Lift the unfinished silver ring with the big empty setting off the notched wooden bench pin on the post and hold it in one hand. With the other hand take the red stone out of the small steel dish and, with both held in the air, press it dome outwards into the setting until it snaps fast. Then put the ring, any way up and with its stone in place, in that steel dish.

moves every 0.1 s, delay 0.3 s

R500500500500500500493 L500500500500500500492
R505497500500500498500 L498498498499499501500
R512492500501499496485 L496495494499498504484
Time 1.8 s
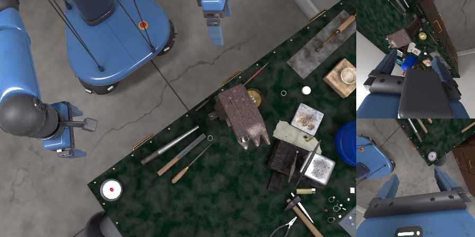C583 R439691261511599492516491402094e398660332 L531692333525590463525531592094e474666417

R523486500502499492500 L493491488498496507500
R535480500503499488478 L490488482496493510492
R543474500503499486500 L487485478495492513500
R546471500504499485494 L486484476495491514492
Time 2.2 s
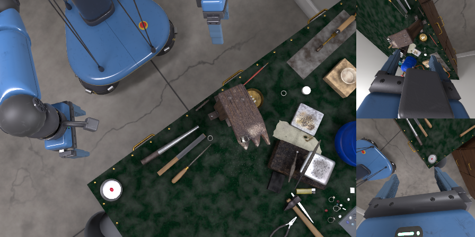C583 R443688261515599494516491402090e398660331 L529691331522590463522533592078e475666416

R548471500504499485500 L486483475496490515500
R548470500503499485493 L486482475496490515492
R547470500503499486500 L486482475495490514500
R547469500503499487493 L486483475495489514492
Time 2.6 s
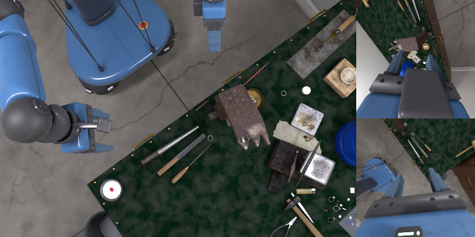C583 R462677261536593499516493402066e403656325 L524685321510590458502542591062e479664409

R547469500502499487500 L486483475496489514500
R547470500502500488500 L486483475496490514494
R546470500502500489500 L487483476496489514500
R546469500502500490500 L487482476496489514500
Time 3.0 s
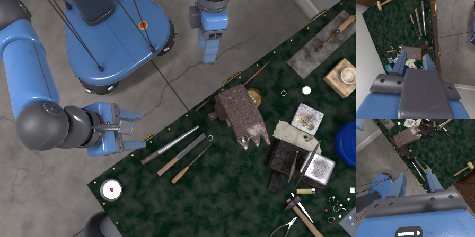C583 R480665261552585504516494401052e410651319 L518678311499588453481546587046e483662401

R546469500502499491500 L487482475496489514500
R545470499502499491497 L487482475495489514500
R545470499501500492500 L487483475495490515500
R544470500501500493497 L486483475495490515500
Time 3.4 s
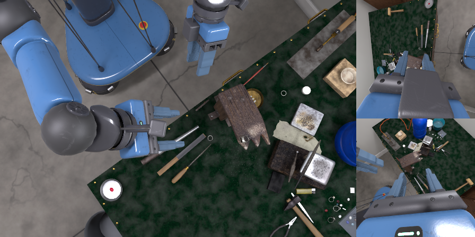C583 R501652261565576507516495401052e419644314 L513670300489584447457544579040e486659393

R544470500501500494500 L486482474496489514500
R545470499501499495500 L486482474496489514500
R543471499501499496500 L487482474495490514500
R540473499501500496500 L488483476495491513500
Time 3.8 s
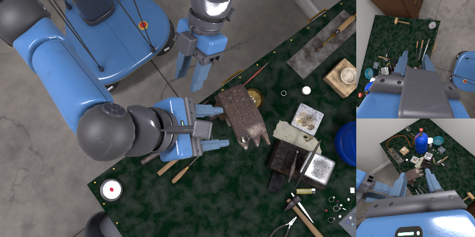C583 R524637261574566510516496401049e430633310 L506662287479575438433536565040e487656388

R532478500 L491486481496493510500
R522484500500500499500 L493490487497495507500
R512491500 L495494493498498505500
L498497497
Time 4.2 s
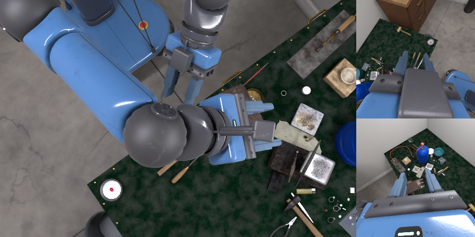C583 R542625261578562512517498402049e441617306 L501654276475566430418525552040e488653383

hold
R499500499500500499500
hold
hold
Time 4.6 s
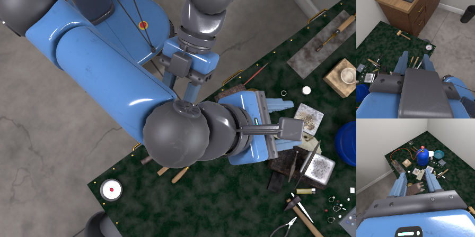C583 R547622261578561512517497402049e445610305 L499652273473563427416521549040e488652381

R500501501 L500502501
R500505501e500505500 L500505501e499506501
R500510501e501511500 L500510501e499512500
R500516500e500516500 L500516500e500518500
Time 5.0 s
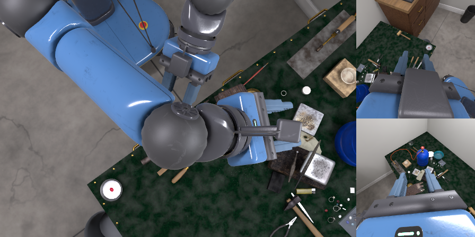C583 R547622261579561512517497402049e444610305 L499653273473563427416521549040e488652381

R500520499e500519500 L500520499e499520500
R500524499e500522500 L500524499e499521502
R500525500e499522501 L500525500e499522502
R500522501e500521500 L499522501e499521501
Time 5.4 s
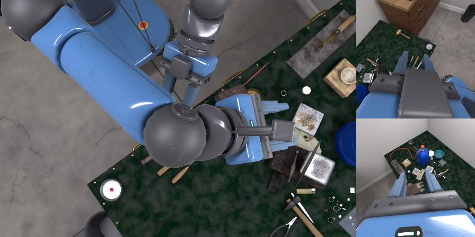C583 R547628261579561512517497402049e444615305 L499659273473563427416521549040e487657381

R499519501e500520500 L499519501e499520500
R499518501e500519500 L500517500e500520500
R500519500e500519500 L500519500e500520500
R500520500e500520500 L500520500e499521501
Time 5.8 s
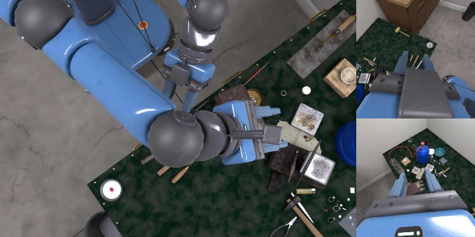C583 R547638261579561512517497402049e444624306 L499669273473563427416521549040e487666382

R500519500e500520500 L500519500e499521500
R500519500e500520500 L500519500e500521500
R500520501e500520500 L500520500e499521500
R499521501e500521500 L500520501e499521501
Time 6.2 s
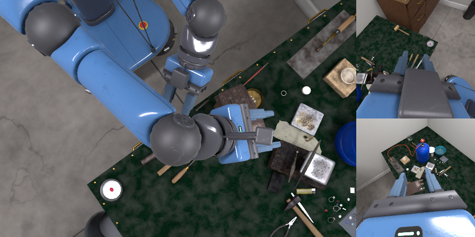C583 R547647261579561512517497402049e444633306 L499678273473563427416521549040e487675382

R499520500e500520500 L500520501e499521501
R500519500e500519500 L500519500e499520500
R500518500e501519500 L499518500e500520500
R500519500e500520500 L499520500e499521500
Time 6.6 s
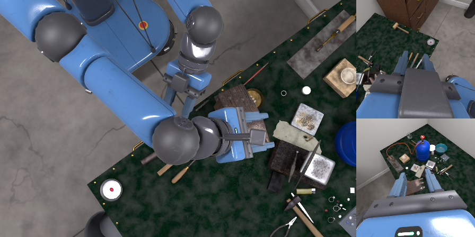C583 R547655261579561512517497402049e444643306 L499686273473563427416521549040e487684382

R500520500e500520500 L500521500e499521500
R500519501e500520500 L500519500e500520500
R500518501e500519500 L500517500e500520500
R500515500e501518499 L500514500e500519498
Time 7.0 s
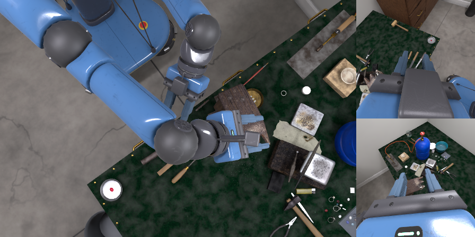C583 R547665261579561512517497402049e444651306 L499696273473563427416521549040e487693382

R499509500e501512499 L500509500e500514498
R499503500 Le500506500
hold
hold
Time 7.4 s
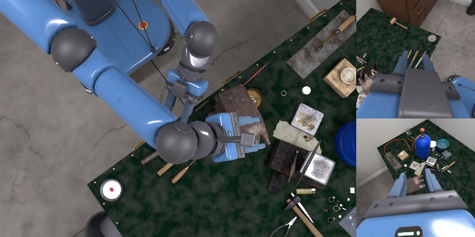C583 R547673261579561512517498402049e444660305 L499703273473563427416521549040e487702381

hold
hold
L500501500
R500503500 L500503500
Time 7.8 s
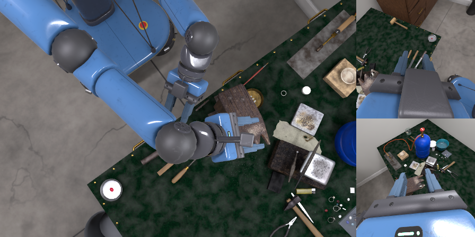C583 R547673261579561512517497402049e444661305 L499703273473563427416521549040e488703381

R500507501e500507500 L500507501e499508501
R500512501e501514500 L500513501e499515500
R500517500e501518500 L500517500e500520500
R500521499e500520500 L500521499e499521500
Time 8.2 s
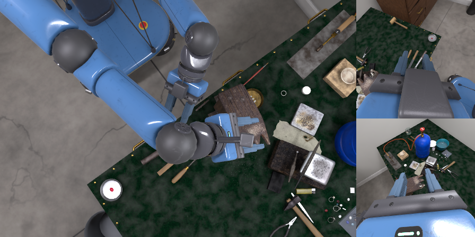C583 R547673261579561512517497402049e444661305 L499704273473563427416521549040e488703381

R500526500e499523501 L500526500e499522502
R500525500e499522501 L499525500e499522502
R500521501e500521500 L500521500e499521501
R499519501e500520500 L500519500e500520500
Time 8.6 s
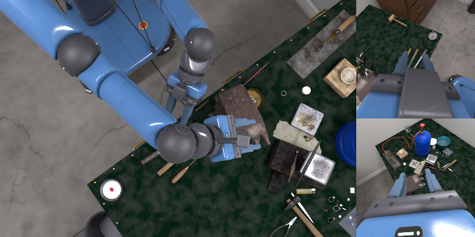C583 R547683261578561512517497402049e444669305 L499713273473563427416521549040e487711381

R499520500e500520500 L500519501e499520501
R500519500e500519500 L500519500e499520500
R500519500e500519500 L500520500e499520500
R500519500e500519500 L500519500e499520500
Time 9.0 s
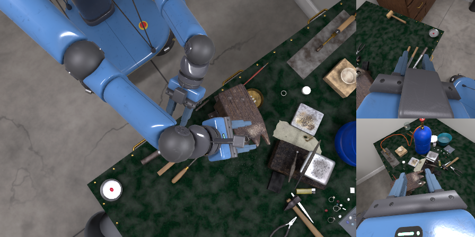C583 R547692261579561512517497402049e444679306 L499723273473563427416521549040e487720382

R500518500e500519500 L500518500e500520500
R500519500e500520500 L500518500e500520500
R500520501e500520500 L499519500e499521500
R500520501e500521500 L499520500e499521501
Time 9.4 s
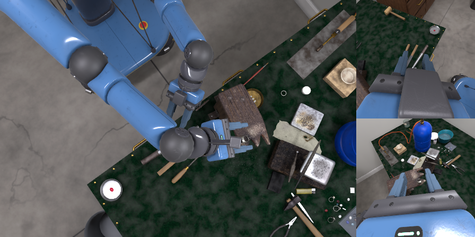C583 R547701261579561512517497402049e444687306 L499732273473563427416521549040e487729382

R500520500e500520500 L500521501e499521501
R499519500e500520500 L500519501e500520500
R499519500e500520500 L500518500e500520500
R500520500e500520500 L500520500e500520500
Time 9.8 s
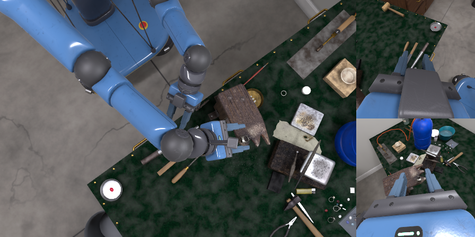C583 R547710261579561512517497402049e444696306 L499741273473563427416521549040e487738382

R500520500e500519500 L500520500e500520500
R500517500e501518500 L500517500e500519500
R500513501e501517499 L500513500e500518498
R500508501e501512499 L500508500e500513498
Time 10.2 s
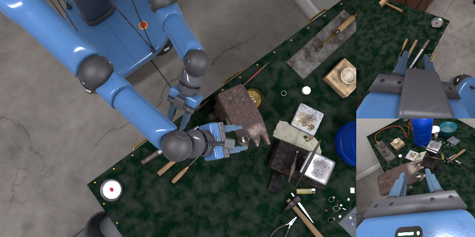C583 R547719261579561512517497402049e444705306 L499750273473563427416521549040e487747382

hold
hold
hold
hold
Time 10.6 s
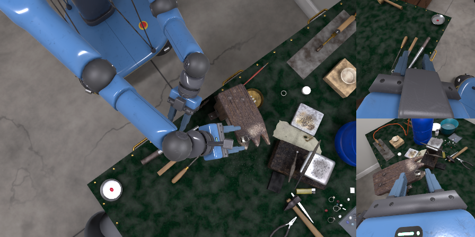C583 R547724261579561512517498402049e444712305 L499754273473563427416521549040e488754381

hold
R503501500499499500496
R507503500499497499500
R511504501499496499500
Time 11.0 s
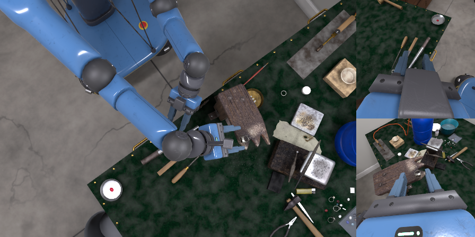C583 R547724261579561512517497402049e444712305 L499754273473563427416521549040e488754381

R513505501499496499500
R512504500499496498500
R508503500
R504502500500499500500
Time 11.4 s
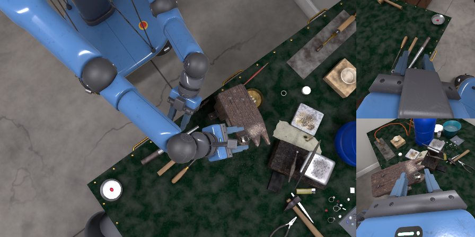C583 R551725261579560515522496402045e446708305 L499754273473563427416521549040e488754381

hold
hold
hold
R499504500500500499492
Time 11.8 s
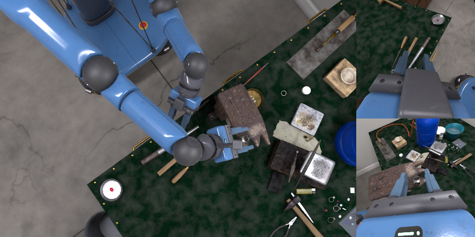C583 R554727261579559517525495403045e448701304 L499754273473563427416521549040e488754381

R499509500500499499491
R500513500
R500514500
R500513501
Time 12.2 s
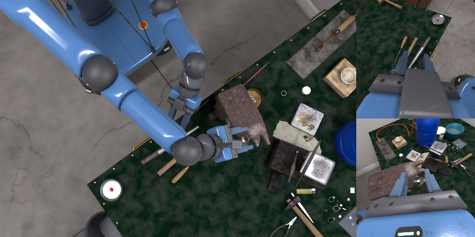C583 R553728261579559518525495403045e448702304 L499754273473563427416521549040e488754381

R500510500
R500507500
R500504500
hold
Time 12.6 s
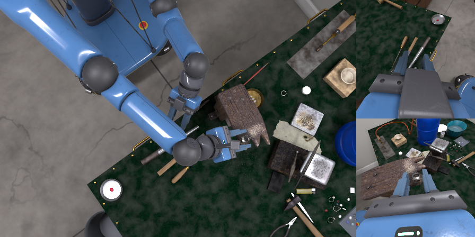C583 R554734261579558518526495404036e448703304 L499754273473563427416521549040e488754381

hold
R499502500500500500494
R498500500500500500464
hold
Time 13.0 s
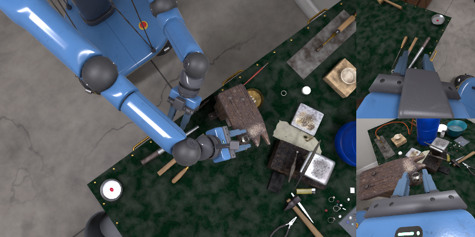C583 R554735261579558518526495403036e448702304 L499754273473563427416521549040e488754381

hold
R500500500
hold
hold
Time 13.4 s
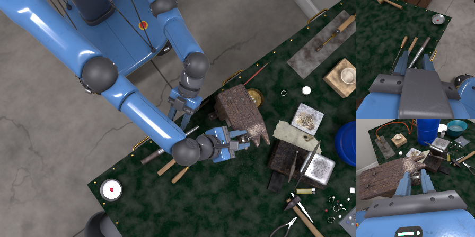C583 R553735261579558518526495403022e447704304 L499754273473563427416521549040e488754381

R500500500
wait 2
R500498500 L500500500502498501500
R500496500 L500500500504496504500
R499494500 L500500500506494507500
R498493500 L501500500508492509500
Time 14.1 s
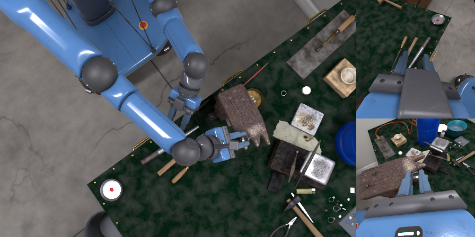C583 R553735261579558518526495403020e447703304 L499754273473563427415521549040e488754381

R495493499499500501500 L501499499510490511500
R491493497 L501499498511490511500
R486495496499501501500 L501499499511490511500
R482497495498501501500 L501499499510489512500
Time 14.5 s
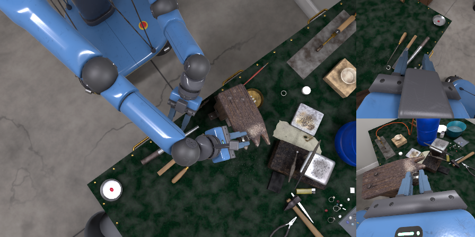C583 R553732261579558518526495403020e447704304 L500755273473568431409506541040e488753379

R478500493498501502500 L501499498510489512500
R474502492498501502500 L500499498510489511500
R471503491498501502500 L500499498510489511500
R469503491497502502500 L500499498510489511500
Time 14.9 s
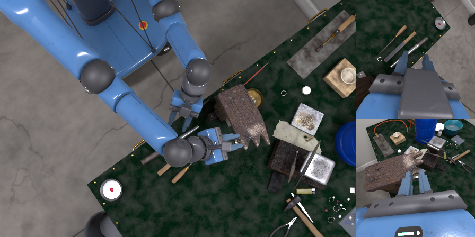C583 R547730259579560516525493403020e444710304 L500754272471572437405486527040e490749374

R468503491497502502500 L501498498510488511500
R469504492497501502500 L500498498510488511500
R469504491496502502500 L500498497509489511500
R468505492496502502500 L500499497509489511500
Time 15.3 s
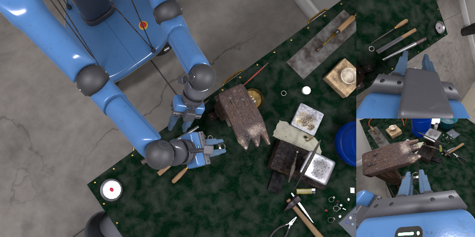C583 R533732255577563511522489403020e438720304 L500754271468577444407464504040e492745370

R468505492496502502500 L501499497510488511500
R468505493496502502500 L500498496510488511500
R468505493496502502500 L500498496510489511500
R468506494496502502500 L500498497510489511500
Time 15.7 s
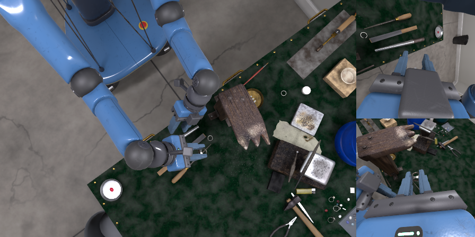C583 R519734251575566505520484403020e430729304 L500754270464579450415450482040e493742367

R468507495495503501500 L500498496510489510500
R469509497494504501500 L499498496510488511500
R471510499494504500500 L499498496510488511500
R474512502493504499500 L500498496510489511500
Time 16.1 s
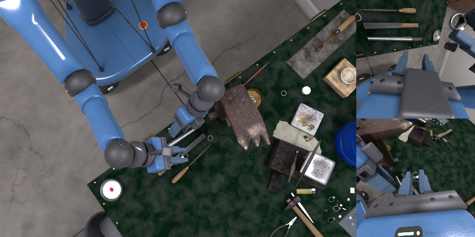C583 R506736248574568499517479404020e423736305 L500753268460579455428442462040e495737363

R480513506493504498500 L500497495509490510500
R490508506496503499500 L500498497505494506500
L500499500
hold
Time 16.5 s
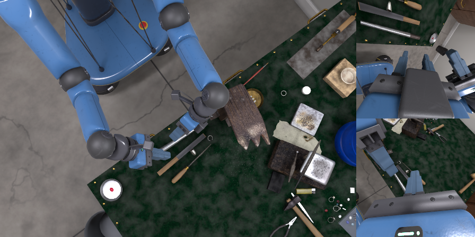C583 R492741248574566486510468406000e415746311 L500752266453579460449439440040e497732359

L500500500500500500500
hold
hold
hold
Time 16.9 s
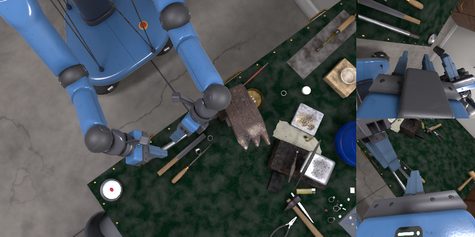C583 R491743249574565483508466406000e412749315 L500752265452578460454439436040e498731359

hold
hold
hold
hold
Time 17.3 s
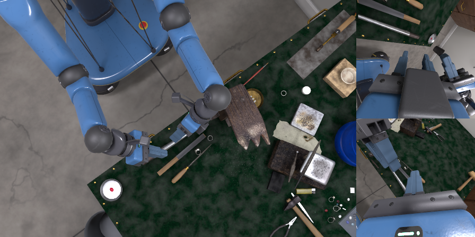C583 R491743249574565483508466406000e412749315 L500752265452578460454439436040e498730358

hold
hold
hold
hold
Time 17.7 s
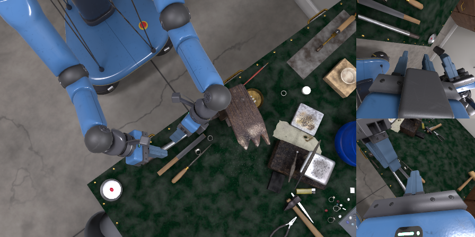C583 R491743249574565483508466406000e412749315 L500752265452578460454439436040e498731358

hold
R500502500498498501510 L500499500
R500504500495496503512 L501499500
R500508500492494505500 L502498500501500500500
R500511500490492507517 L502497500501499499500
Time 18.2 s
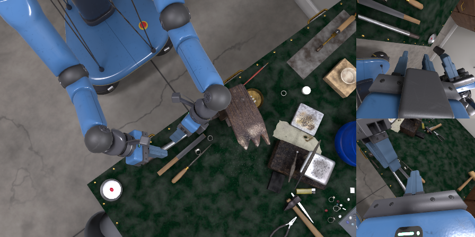C583 R491743249574565483508466406000e412749315 L500752265452578460454439436040e498731358

R501512500488490508500 L503497500501499499500
R502512499487490509511 L503497500502500499500
R502513499487490509500 L504496499502499499500
R503513500487489508505 L504496499502499499500
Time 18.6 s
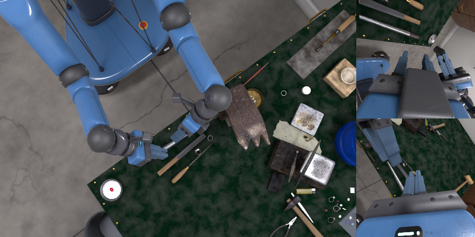C583 R491745249571568482517459410004e413749315 L501751265452578461454439435040e498730358

R504514501487489508500 L505496499502499499500
R505513500487489509505 L506495499502499499500
R506513500487489509500 L507494499502499499500
R507513501487489508505 L507494499503499498500
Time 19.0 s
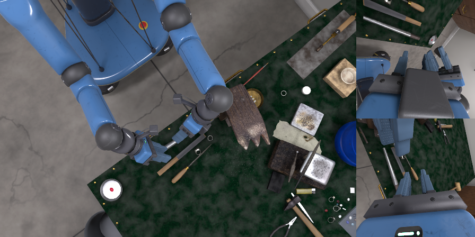C583 R492751248565573479536446424028e414750317 L502750265454580462454442433040e499727357

R507513501487489508500 L508494499503499498500
R507513501487489509504 L508494499503499498500
R508514501487490509500 L509494499503499498500
R509513501488490508503 L510494499503499498500
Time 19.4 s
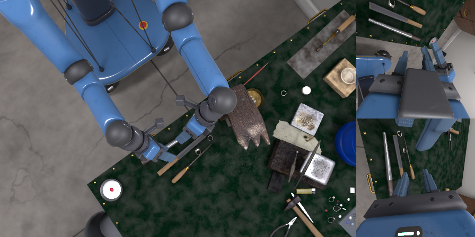C583 R495758249559577474558438447038e416750319 L506748264456583465454446430040e500724355

R509513501488489509500 L510494499504498498500
R510513502487489509500 L510494499504498498500
R510513502487489509500 L511495499503499498500
R511514502488489509500 L511496499502499497500
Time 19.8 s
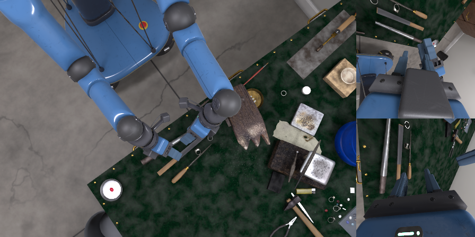C583 R498764249553579468573438470045e418751322 L510745264459585468453450427040e502718352

R511514502488489509500 L511496499502499497500
R512513502488489509500 L510496500503499498500
R512513502488489509500 L510497500502499498500
R513513502488489509500 L510498500502499498500
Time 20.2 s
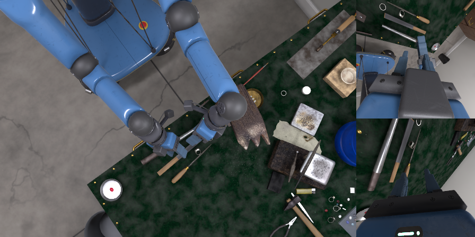C583 R503770250548579462584446495045e421751325 L514743263462588471453455424040e504713350

R513514502488489509500 L509498499502499498500
R514513502488489509500 L508497499501499498500
R515514503488489510500 L507498499501499498500
R515514503488490510500 L507499500
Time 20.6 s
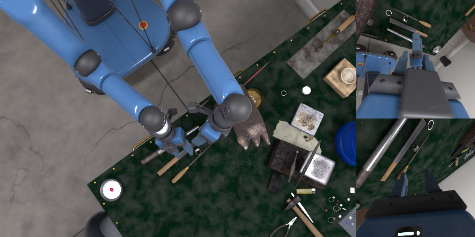C583 R508777250544578455590460518045e423751327 L519742263465590474453460421040e506707349

R515513503488490510500 L506499500501500499500
R515513503488490509500 L505499500
R513511503490491508500 L504499500500500499500
R510509502492493507500 L504500500
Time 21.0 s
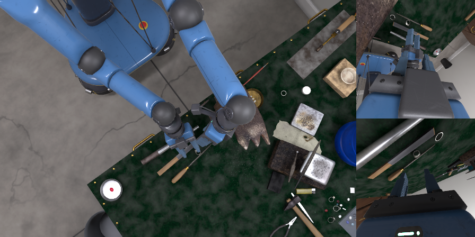C583 R514782251541575449590476537045e427749329 L522741263468591475453462420040e507703348

R507505501495495504500 L502500500500500499500
R503502500498498502500 L501500500
hold
R500500501
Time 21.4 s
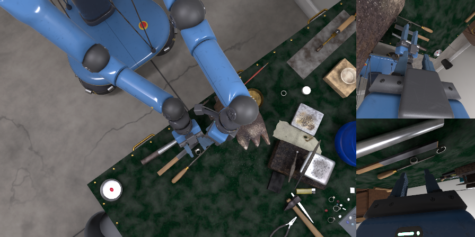C583 R521788252539571442585497553045e431748330 L524741263469592476453463420040e508701348

hold
hold
R499504500500500500491
R498509500500500500489
R498514500
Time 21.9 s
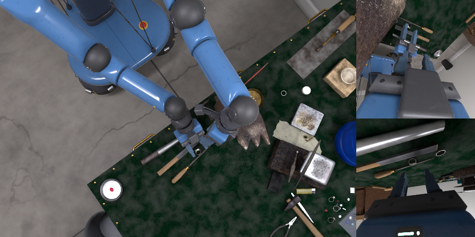C583 R521789253539571441584500555045e432747330 L525742263470592476452464420040e508701347

R499515500
R499513500
R499510500
R500507500
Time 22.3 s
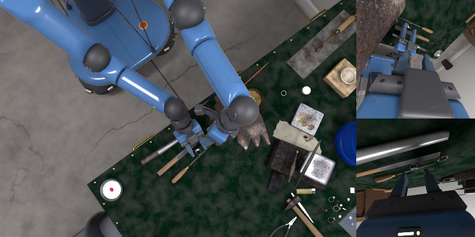C583 R521793253539571441584500555044e431747330 L525741263470592476452464420040e508701347

R500504500
R500502500
L501500500
hold
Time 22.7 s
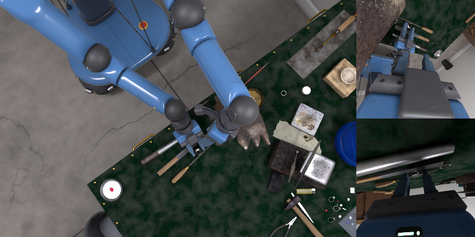C583 R521798253539571441584500555034e431747330 L525741263470592476452464420040e508701347

hold
R500501499
R500499498500500500496
hold
R501500499500499500495
hold
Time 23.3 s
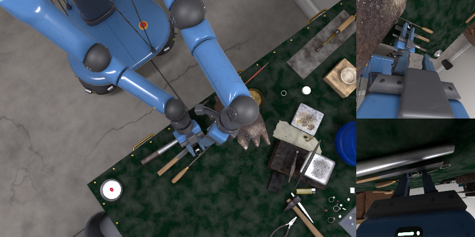C583 R521798253539571441584500555034e432747330 L525741263470592476452464420040e508701347

R500500500500500500495
hold
R500500500500500500495
hold
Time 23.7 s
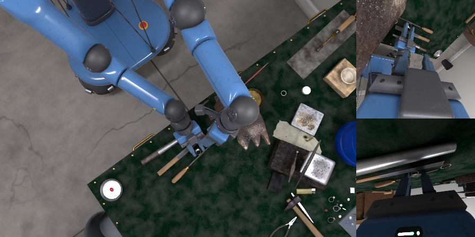C583 R521798252539571441583500555029e432747330 L525741263470592476452464420040e508701347

R499500500500500500495
hold
R500500500
hold
hold
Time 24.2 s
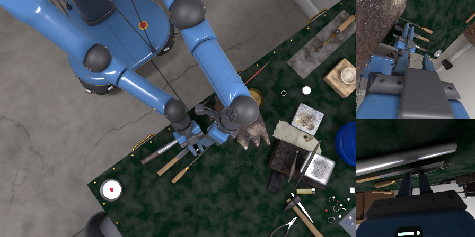C583 R521798252539571441583500555021e432747330 L525742263470592476452464420040e508701347

R500497500 L498499500
R499493500 L496499500500500501500
R497486501498498500500 L493499501500500503500
R493479503496496501500 L491499502500500504500
R488474505494493502500 L489498502500500504500
R483470506492490502500 L487497501501501505500
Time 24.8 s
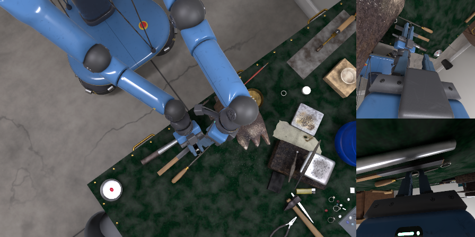C583 R521796252539571441583500555021e431747330 L524741263469592476453463420040e507701347

R480468508490488502500 L484497501501501506500
R480467509489486502500 L483497502500501507500
R482466509488486502500 L482498502500501507500
R483464509488487501500 L484496502501501507500
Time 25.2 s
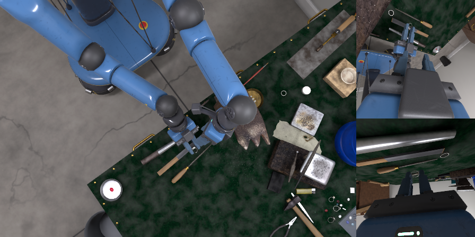C583 R516786254544567440577507563021e424753334 L519741263463590477455461420040e507703348

R485463510488487501500 L485497502501501506500
R487463510488487500500 L488498501500501505500
R489462510487487499500 L490499501500501504500
R491461510486488498500 L492498501500501503500
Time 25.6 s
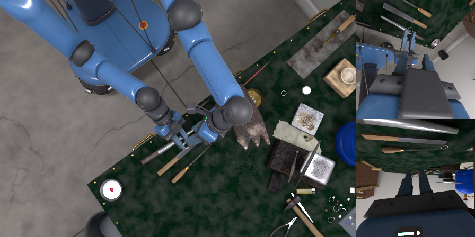C583 R508772258553559439564519574021e413760339 L513740264455586478457457420040e506705348

R493462510487490498500 L495498501500500502500
R496465509488491498500 L497499500500500501500
R498474507491493498500
R499483504494496498500
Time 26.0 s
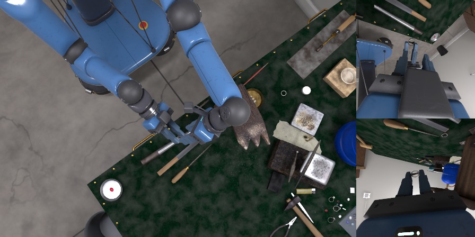C583 R503756262566547441549534581021e407763342 L508739264448583479459455421040e505706348

R500492502
hold
R500499500
hold
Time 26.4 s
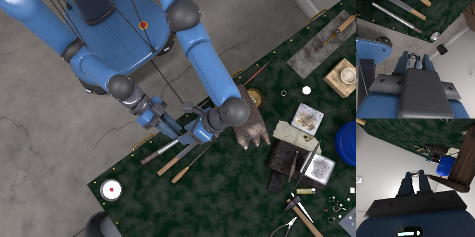C583 R501742266574534443540546579021e405764343 L507739264447582479460454421040e505706348

hold
R500500500
L500500501500500500493
L497503500
L495507499500500500490
L492510499
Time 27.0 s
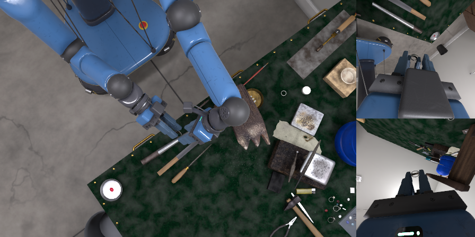C583 R501741266574534442540546579021e405764343 L507739264447582479460454421040e505706348

L492511499
L493509499
L496506499
L498503499
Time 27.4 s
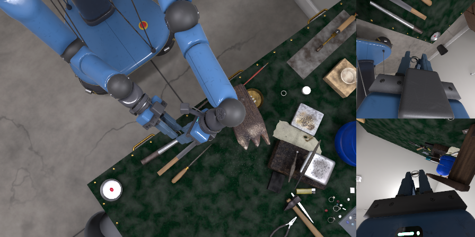C583 R501741266574534442540546579021e405763343 L504742264447582479460454421030e504708348

hold
hold
L500499500500500500470
hold
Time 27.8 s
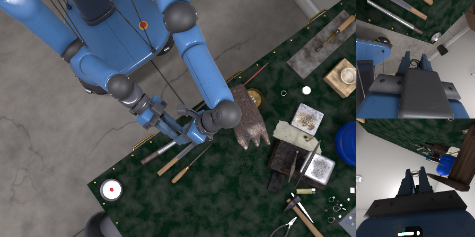C583 R501741266574534442540546579021e405763343 L503745263447582479460454421030e502710348

hold
hold
hold
hold
R500500500500500500513
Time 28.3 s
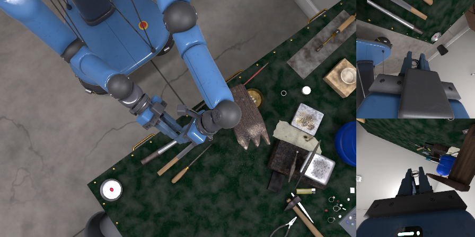C583 R501741266574534442540546579021e405763343 L502744263447582479460454421021e502709348

hold
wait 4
R498498502
R495497504
R491496507
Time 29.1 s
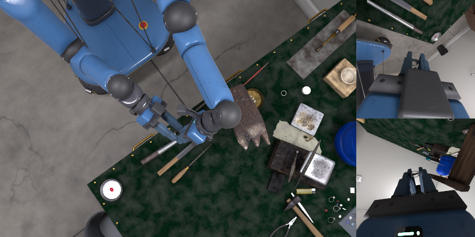C583 R501741266574534442540546579034e405764343 L502744263447582479460454421021e502709348

R486495509501501499500
R484495508503503497500
R486498503506506496500
R488502498509509495500
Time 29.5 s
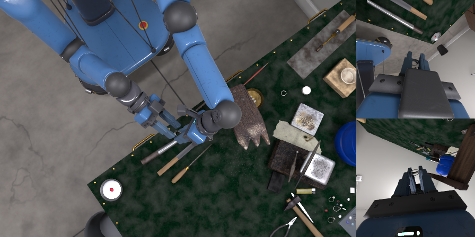C583 R499741267574534442540546579034e404764344 L503744263447582479460454421021e502709348

R490505493511511494500
R490507491512511492500 L500500500
R490507491512512492500 L499500500500499501500
R490507491512512492500 L499500499
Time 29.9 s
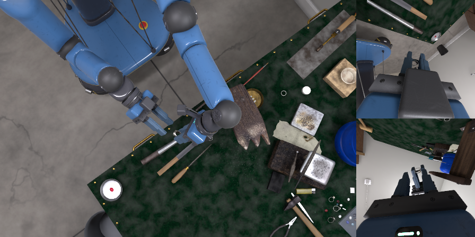C583 R493739269572535440547539579034e401765346 L502744263447582479460454421021e502709348

R491506491511512491500 L499501499500498501500
R490507491511512491503 L498501499500497502500
R490507491511511491500 L497501498500497502500
R491507491511511490500 L497502498500497502500
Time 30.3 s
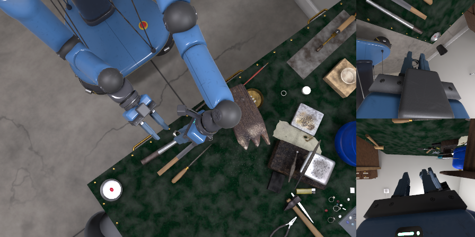C583 R488743265564539434566515573034e400765346 L502745263447582479461454420021e502709348

R491507491511512490500 L497502498500496502500
R490507491510512490500 L497502497500496503500
R490506491510511490500 L496502496501496503500
R490507491510511490500 L496503496501495503500
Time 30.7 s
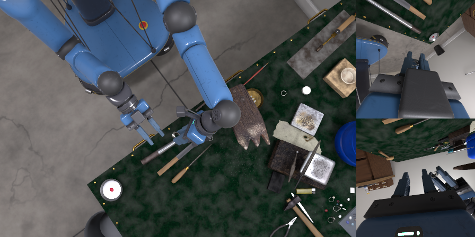C583 R484746261558541430579493561034e400765346 L501745262445580476466453419021e502711349

R491507491510511490500 L495503496500494503500
R491508491510511490500 L495504497500495504500
R490507491510511489500 L495504497500495504500
R490507490510511489500 L496504496500494503500
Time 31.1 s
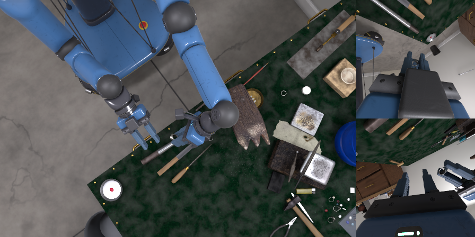C583 R480749257552544427585472544037e400765346 L500747260444578473474452416021e502712349

R490508491510511489500 L495504496500495503500
R491507491510511489500 L495504496501495503500
R490507490510511489500 L496504496501495504500
R490508490510511489500 L496504496500495504500
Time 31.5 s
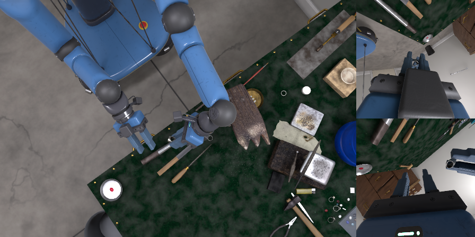C583 R476753252547548426585452523037e399765345 L498749259442575468484451414021e501716350

R491509491509511489500 L496504495500495503500
R491508491509511489503 L495504496501495503500
R490508491510511489500 L495505496501494504500
R490508490510511489500 L495505496500494504500
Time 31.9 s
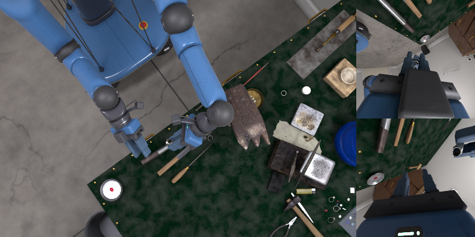C583 R471756248543552426577436501037e399765343 L496750257441572464493451413021e500718351

R490508490509511489500 L496505496500495503500
R490508490509511489500 L496505496501495503500
R491508490510511489500 L495505495501495504500
R491508491510511489500 L495505495500495504500
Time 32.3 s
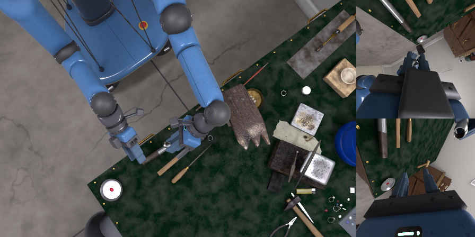C583 R467760244540556427564426478040e399764341 L494753255440569460503452412021e499721352

R490509491510511489500 L496505496500495503500
R490509490510511489500 L496505496501495503500
R490508489509512489500 L496505496501495504500
R491509490510511489500 L495506496500495504500
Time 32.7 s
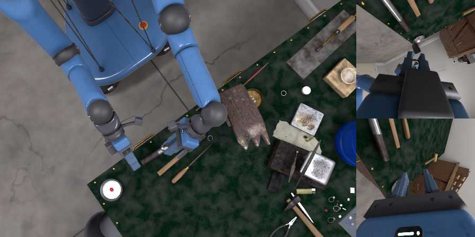C583 R463764239537560429545421457040e399764339 L492755253439566456512453412021e498722353

R490509490510511489500 L495506495500494503500
R490509490510511489500 L495505495501495503500
R490509490510511490500 L495505496501495504500
R491509490510511490500 L496506495501495504500
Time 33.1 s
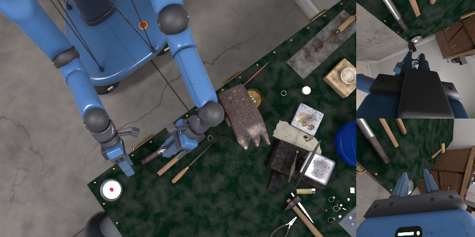C583 R459768235536564432525423442040e399763336 L490757251439564453520455413021e497725354

R490509490510512490500 L496507495501495504500
R490509490510512490500 L496505495500495503500
R490509490511511490500 L495506496500495503500
R490509490511511490500 L495506496500495504500
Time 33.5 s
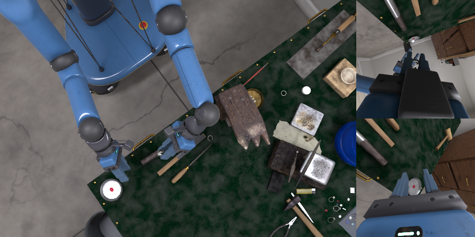C583 R455772230536569437499433426040e398762332 L488761249440561448531458415021e495726354

R490509490511511491500 L496506495501495504500
R490509489511512491500 L496506495501495504500
R491509489511512491500 L495506495501494503500
R490510490511511491500 L495507496501495503500
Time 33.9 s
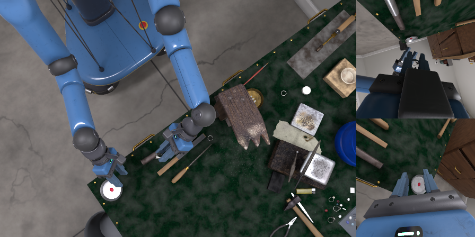C583 R450777225536573442476448418040e398760328 L486763247441558444539460417021e494728355

R490510490511511492500 L496506496500495504500
R490510489511512492500 L497505496500495503500
R490509489512512492500 L496505496500496503500
R490510490512511492500 L496504496500497503500
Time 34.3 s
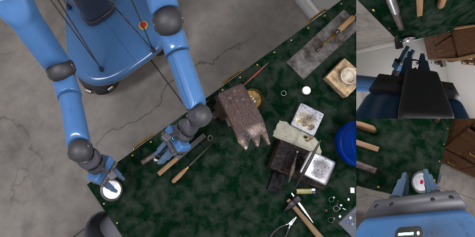C583 R446781220537578449455467417040e397758322 L484766244442556440548464420021e492729355

R491510491511511493500 L497504497501497502500
R492509492509509495500 L498503498501497502500
R495508495506506496500 L498503498
R497506497503503498500 L498502499500499501500
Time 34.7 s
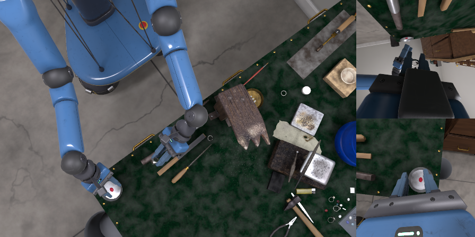C583 R442785216538581456440486422040e396754316 L482768243443553437554466423021e491730356

R499504499 L499501499500499501500
R500502500500500500500
L500499500500499500500
R500500500
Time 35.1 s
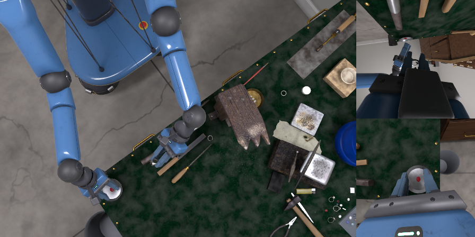C583 R439790213539584462430500429040e396752312 L481770241444552435558468425021e491730355

hold
hold
R500502500500502500495
R499505499500504500500 L500500500
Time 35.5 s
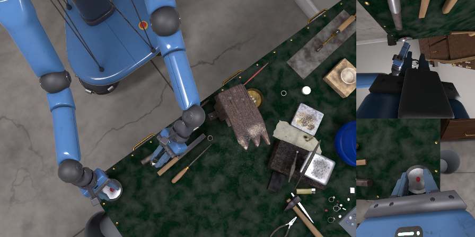C583 R439790213539584462430500429040e396752312 L481770241445552435559469425021e490731356

R499509499500505500500
R499512499500506500500
R499512500500505500495
R499510500500503500500
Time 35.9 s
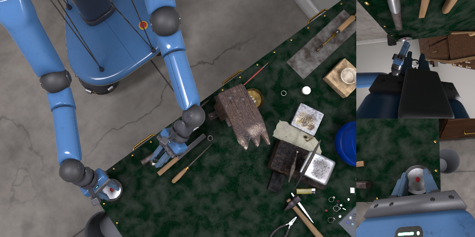C583 R439792212538584460427500431040e396752312 L481770241445552435559469425021e490731356

R500507500500502500495
R500505500
R500502501500500501497
R500503501
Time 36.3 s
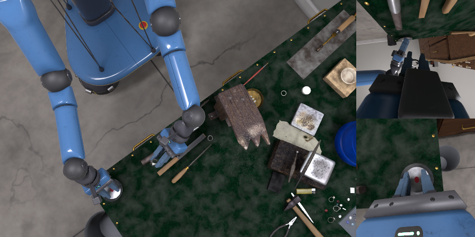C583 R439797212535584458423500436025e396753313 L481770241445552435559469425021e490731356

hold
hold
R500502500501500500493
hold
R500503500500500500494
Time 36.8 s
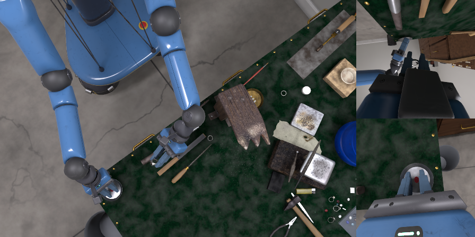C583 R439797212534584458423499437022e396753314 L481770241445552435559469425021e490731356

hold
hold
hold
R499503501501500500496
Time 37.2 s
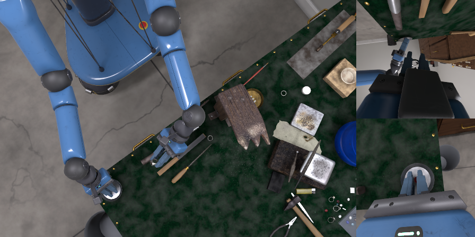C583 R439797212534584458423500437012e396753313 L481770241445552435559469425021e490731356

hold
hold
R500499501 L500499499499499502500
R500495501 L500499499497498504500
R504487503501498499500 L500499499495496506500
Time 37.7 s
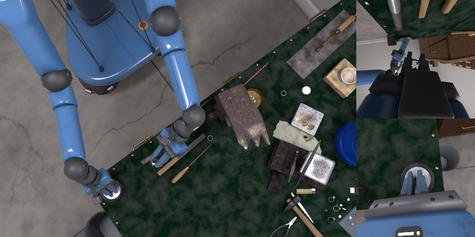C583 R439797212535584458423500437012e396753314 L481770241445552435559469425021e490731356

R510479508502496497500 L500497499493494508500
R517472514504494494500 L500497499491493510500
R524468519506491491500 L500496498490493511500
R529466523507489489500 L500497498490493511500
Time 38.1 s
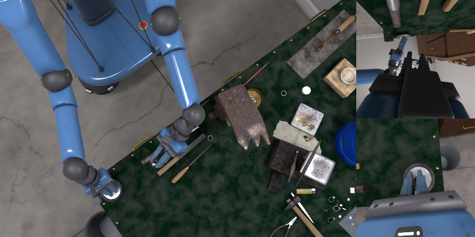C583 R440794213536584460424502435012e396753313 L481770241445544430564469430021e490733357

R532465525508488489500 L501497499490492511500
R533465526508487489500 L501496499490492512500
R532464526508487488500 L501496499491493512500
R533464525507487488500 L501497500492494512500
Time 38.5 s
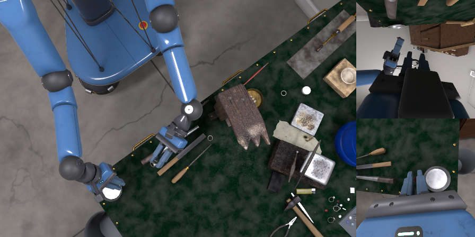C583 R449782221550582471433515428012e397752312 L481769240447527420575470440021e489739362

R533465524507487489500 L501497500493494511500
R530470522506488491500 L501497500495496509500
R524478519504490492500 L501498501496498506500
R517488513502494494500 L501498501498499503500
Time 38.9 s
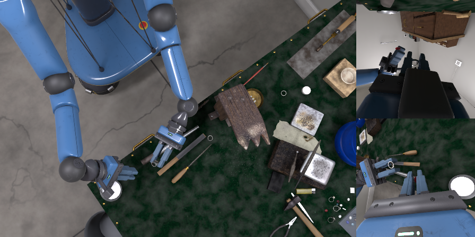C583 R465764233568573493454535418012e400749309 L482767240454504411586479454021e487742365

R510496508501497497500 L500499500
R504500504
R501502502
hold
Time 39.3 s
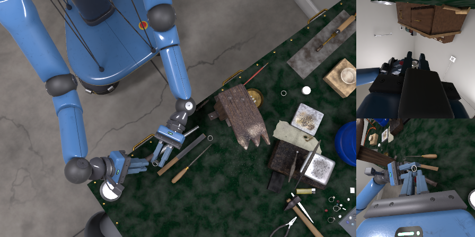C583 R475756241575566506468544416012e403747307 L482766240457497410589484458021e486743366

hold
hold
R504499498
R508499496500500499500
R513499494499499498500
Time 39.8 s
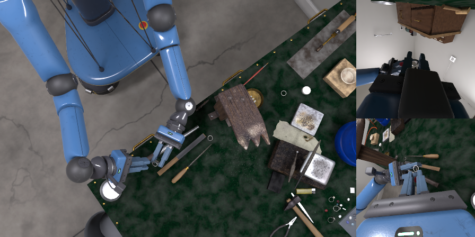C583 R475757241575565506469544416012e404747307 L482766240456497410589484458021e486743365

R516499493499499498500
R514501495499500498500
R510503498
R505504500
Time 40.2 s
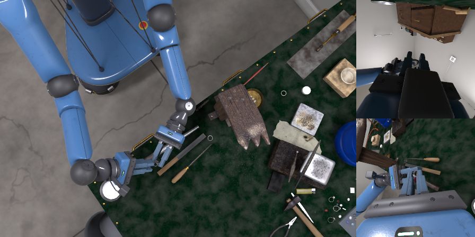C583 R480757239576564507471544415012e405745306 L482766240456497410589484458021e486743365

R502504501
R501503502
R501502502
R501502501 L499497500
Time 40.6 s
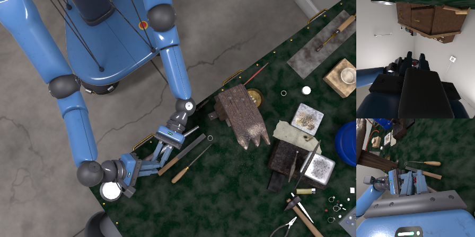C583 R483758238577563506471544415012e407744305 L482766240456497410589484458021e486743365

R500502501 L499496499499500500500
R500502501
hold
hold
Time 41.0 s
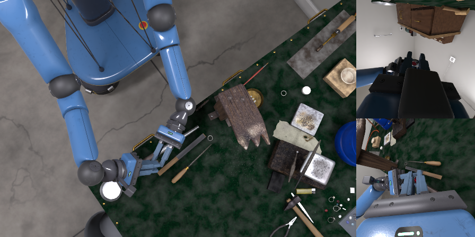C583 R484759239577563506471544415011e407744305 L482767240457497410589484458021e486743366

R501501501 L499498500
R500500500500500500510 L500499500
R500500500500500500504 L500499500500500500500
hold
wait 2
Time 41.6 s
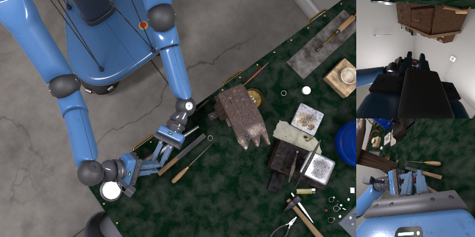C583 R483759239578563506471544415011e407744305 L482767240456496410589483458021e486743365

hold
hold
hold
hold
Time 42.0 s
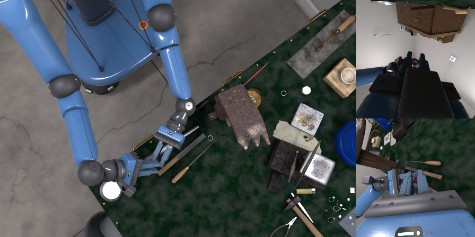C583 R483759239578563506471544415015e407744305 L482766240457497410589483458021e486743365

R499498500502497507500
R498497500505493513500
R498497500506491516500 L500500501
R497499500506491516494
R497500501505492516500
R498501502505492516500
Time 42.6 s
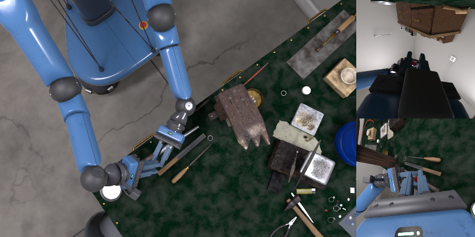C583 R483758239568572514471544415015e410739301 L482766240457497410589483458021e486743365

R499501502506492516497
R499501502505492515500
R499501502503495510497
R499501501
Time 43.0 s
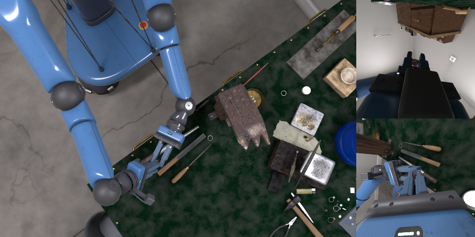C583 R482759239547584528471545415002e417725293 L482767240457497410589483458021e486743366

R500502501 L499498500
R500502501 L499497499499500500500
R501502501 L499496499
R501503502 L499494499
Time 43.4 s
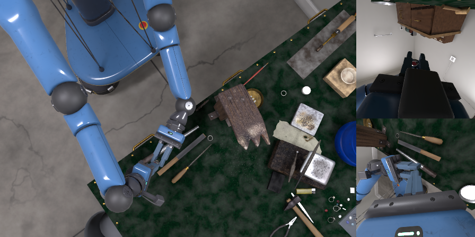C583 R482759240534587534471545415000e423714289 L482767240457497410589483458021e486743366

L499492499499501501500
R500505503501500500500 L498491499498501501500
hold
hold
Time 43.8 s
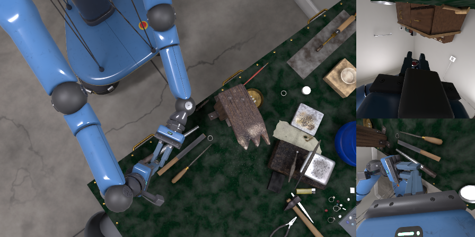C583 R482759240534587534471544415000e423714289 L482766240457497410589483458021e486743366

hold
R501506504 L498490498
R501507505 L498489498497501500500
L498489497
hold
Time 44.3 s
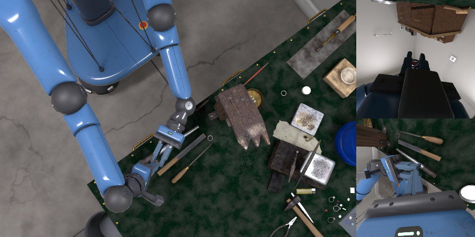C583 R482759240535587535471545415000e423714289 L482766240456496410589484457021e486743366

L499490497498500501500
hold
hold
R501507503 L499493497
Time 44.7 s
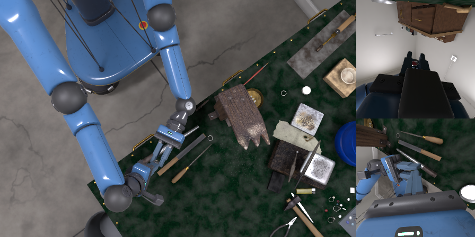C583 R482759240535587534471545415000e423714289 L482766240456496410589483457021e486743366

R501506502 L500496498499499501500
R501504500 L500499498500499500500
R501503500499500500513 L500500499
L500500500500500500500
hold
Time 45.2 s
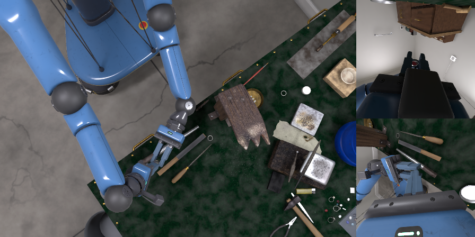C583 R482759240535587535471545415000e423714289 L482766240457496410589483458021e486743366

hold
hold
R500500500
hold
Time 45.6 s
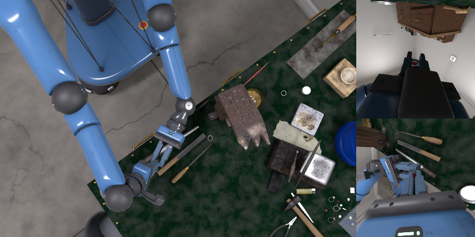C583 R482760240534588534471544415013e423714289 L482766240457496410589483458021e486743366

R500501500
R501502501
R502503502
R502503503 L500498500
R501503502
R500502501500500500497 L499497500
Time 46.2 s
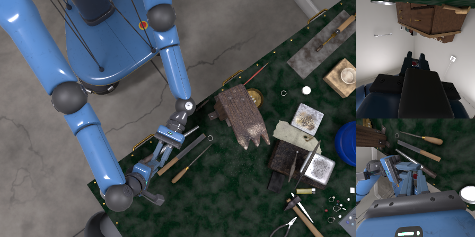C583 R482760240535587534471544415013e423715289 L482766240457496410589483458021e486743366

R500502501500500500495
hold
hold
hold
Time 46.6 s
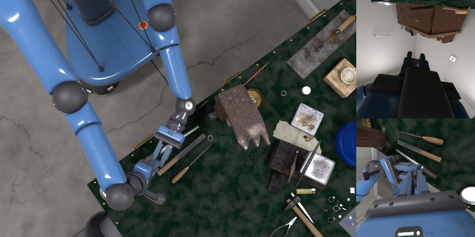C583 R483761240535587534472544415013e423715290 L482766240457497410589483458021e486743366

hold
hold
R501501500500500500496 L500500500500500501500
R501500499 L500503500
L500503501500500500500
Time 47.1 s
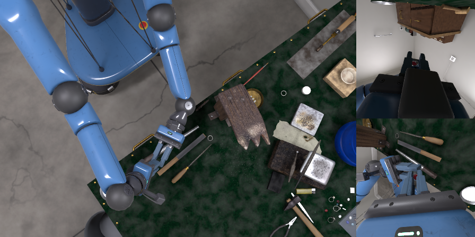C583 R482761240535587534471544415012e423715290 L482766240457497410589483458021e486743366

hold
hold
hold
L500502501501500500522
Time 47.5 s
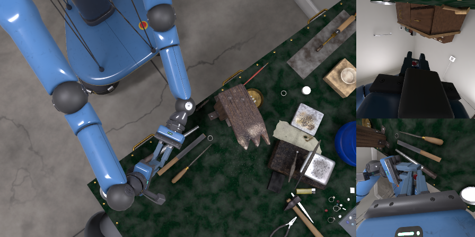C583 R483761240534587534471544415012e423714290 L482767240457496410589484458021e486743365

hold
hold
L500501501500500499500
hold
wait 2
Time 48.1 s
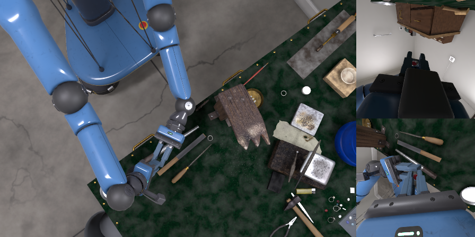C583 R483761240535587534471544415012e423714290 L482767240457497410589484458021e486743366

hold
L501500502
R499499500499501499500 L503502506
R499497499498502498500 L506503512
R499496498497502498500 L508502518500502499500
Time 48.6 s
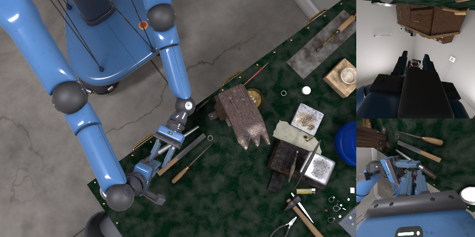C583 R483761240535587534471544415012e423714290 L482767240457497410589483458043e486743366

R499496497496502497500 L509502523501503498500
R497497496495503496500 L512504526501502498500
R493500494496504495500 L513508525500501500500
R488504492496504493500 L513514519499499501500
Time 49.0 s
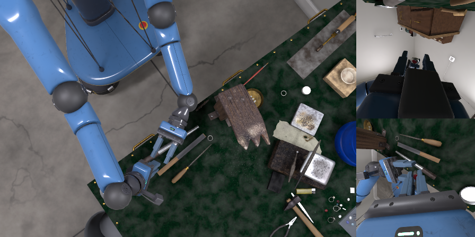C583 R482760239537588531471542414012e422718291 L485768245456498410589483457043e487747371

R482510489496505491500 L509515511499498502500
R476516486497505490500 L506510505499498502500
R472519484497504489500 L502505502
R470520484496504488500
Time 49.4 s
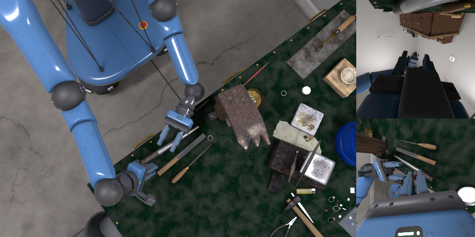C583 R480759237544587523469539413012e417726293 L490771254455499411588482456043e487753380

R469520485495505488500 L500500500
R468520484495505489500
R468521484495504489500
R468520484495504489500
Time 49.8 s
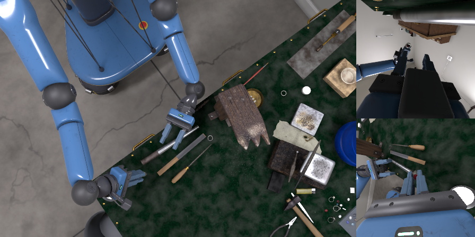C583 R468768230561578515470540413012e406735296 L492775257457497410589483458043e488754380

R468520485495504490500
R468520485495504490500
R469519486495504490500
R472516487496504492500
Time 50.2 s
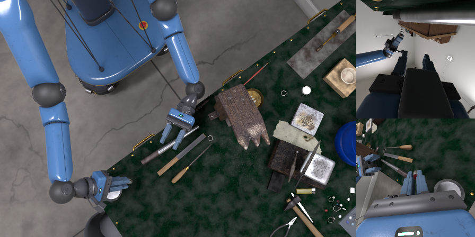C583 R455776224573569506471539413012e395741298 L492775257457497410589483458043e488754380

R478512490497503494500
R485508493498502496500
R491505496499501498500
hold
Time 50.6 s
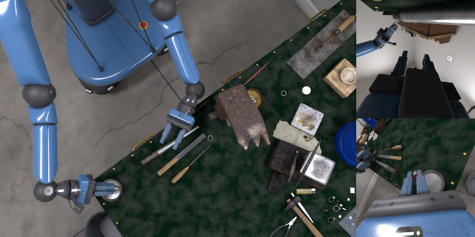C583 R440785216583556496471537412012e386742298 L492775256457497410589483458043e488754380

hold
hold
R500500500
hold
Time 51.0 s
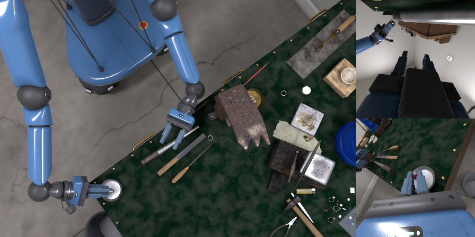C583 R436788214585552493471536411012e384741296 L492775256457497410589483458043e488754380

R500502500
R500505500499500499500
R499507500
R498509500
R499509500
R499508500
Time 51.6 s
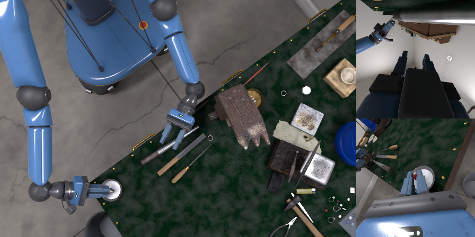C583 R436789214585552493471536411012e384740296 L492775256457497410589483458043e488754380

R500505500
R500502499500500500510
R500500500500500500508
R500500500
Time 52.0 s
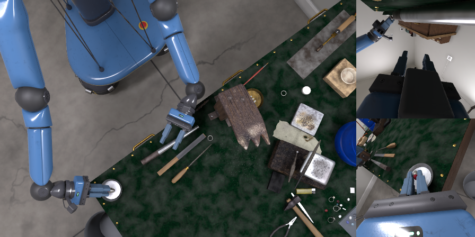C583 R435793214586551493471536411012e384739295 L492775256457497410589483458043e488754380

hold
hold
hold
hold
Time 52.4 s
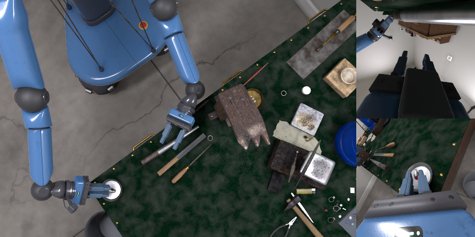C583 R435794214586551493471536411020e384738294 L492775256457497410589483458043e488754380

hold
R498499501
R496497501500500500507
R494493500
R491488500500500500516
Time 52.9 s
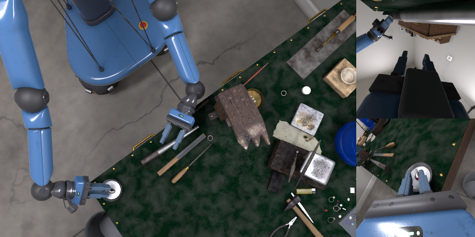C583 R435794214586551493471536411020e384738294 L492775256457497410589483458043e488754380

R488481502
R486475502500500500508
R486470501
R486470502
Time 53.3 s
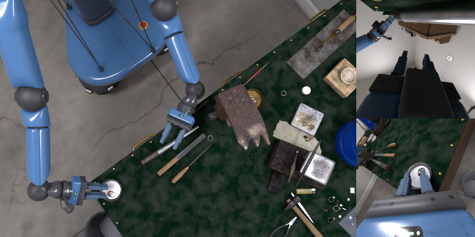C583 R433791214586551493471536411032e382740295 L492775256457497410589483458043e488754380

R489477501
R493485501
R497492500
hold
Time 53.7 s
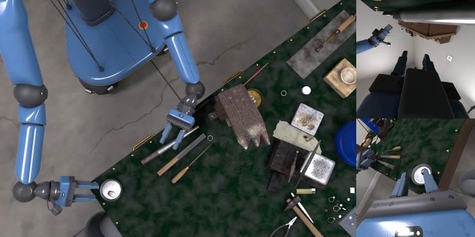C583 R427779215585552493471535411040e380743299 L492775256457497410589483458043e488754380

hold
hold
hold
hold
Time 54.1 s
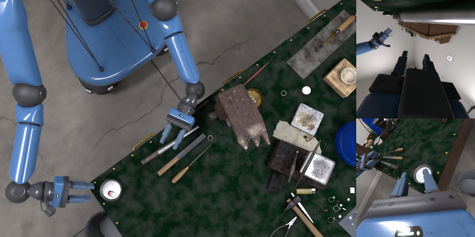C583 R425775215585551493471536411040e379743299 L492775256457497410589483458043e488754380

hold
hold
hold
hold
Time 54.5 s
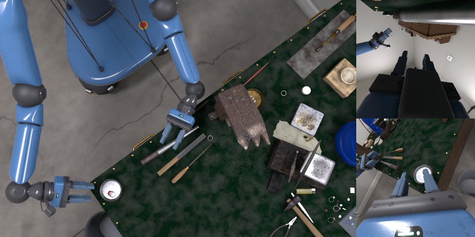C583 R425775215586551493471536411040e379743299 L492775256457497410589483458043e488754380

hold
hold
hold
hold
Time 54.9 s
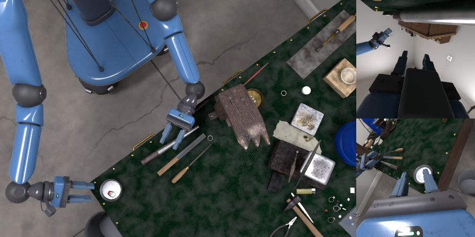C583 R425775215586551493471536411040e379743299 L492775256457497410589483458043e488754380

hold
hold
hold
hold
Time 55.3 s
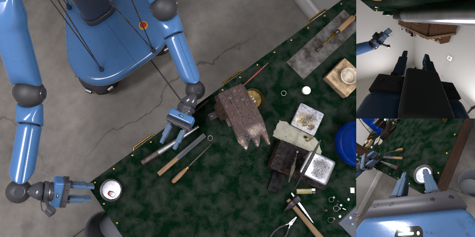C583 R425775215586551493471536411040e379743299 L492775256457497410589483458043e488754380

hold
hold
hold
hold
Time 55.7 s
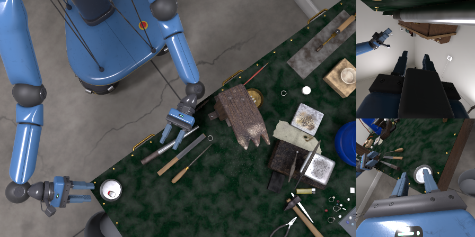C583 R425775215586551493471536411040e379743299 L492775256457497410589483458043e488754380

done
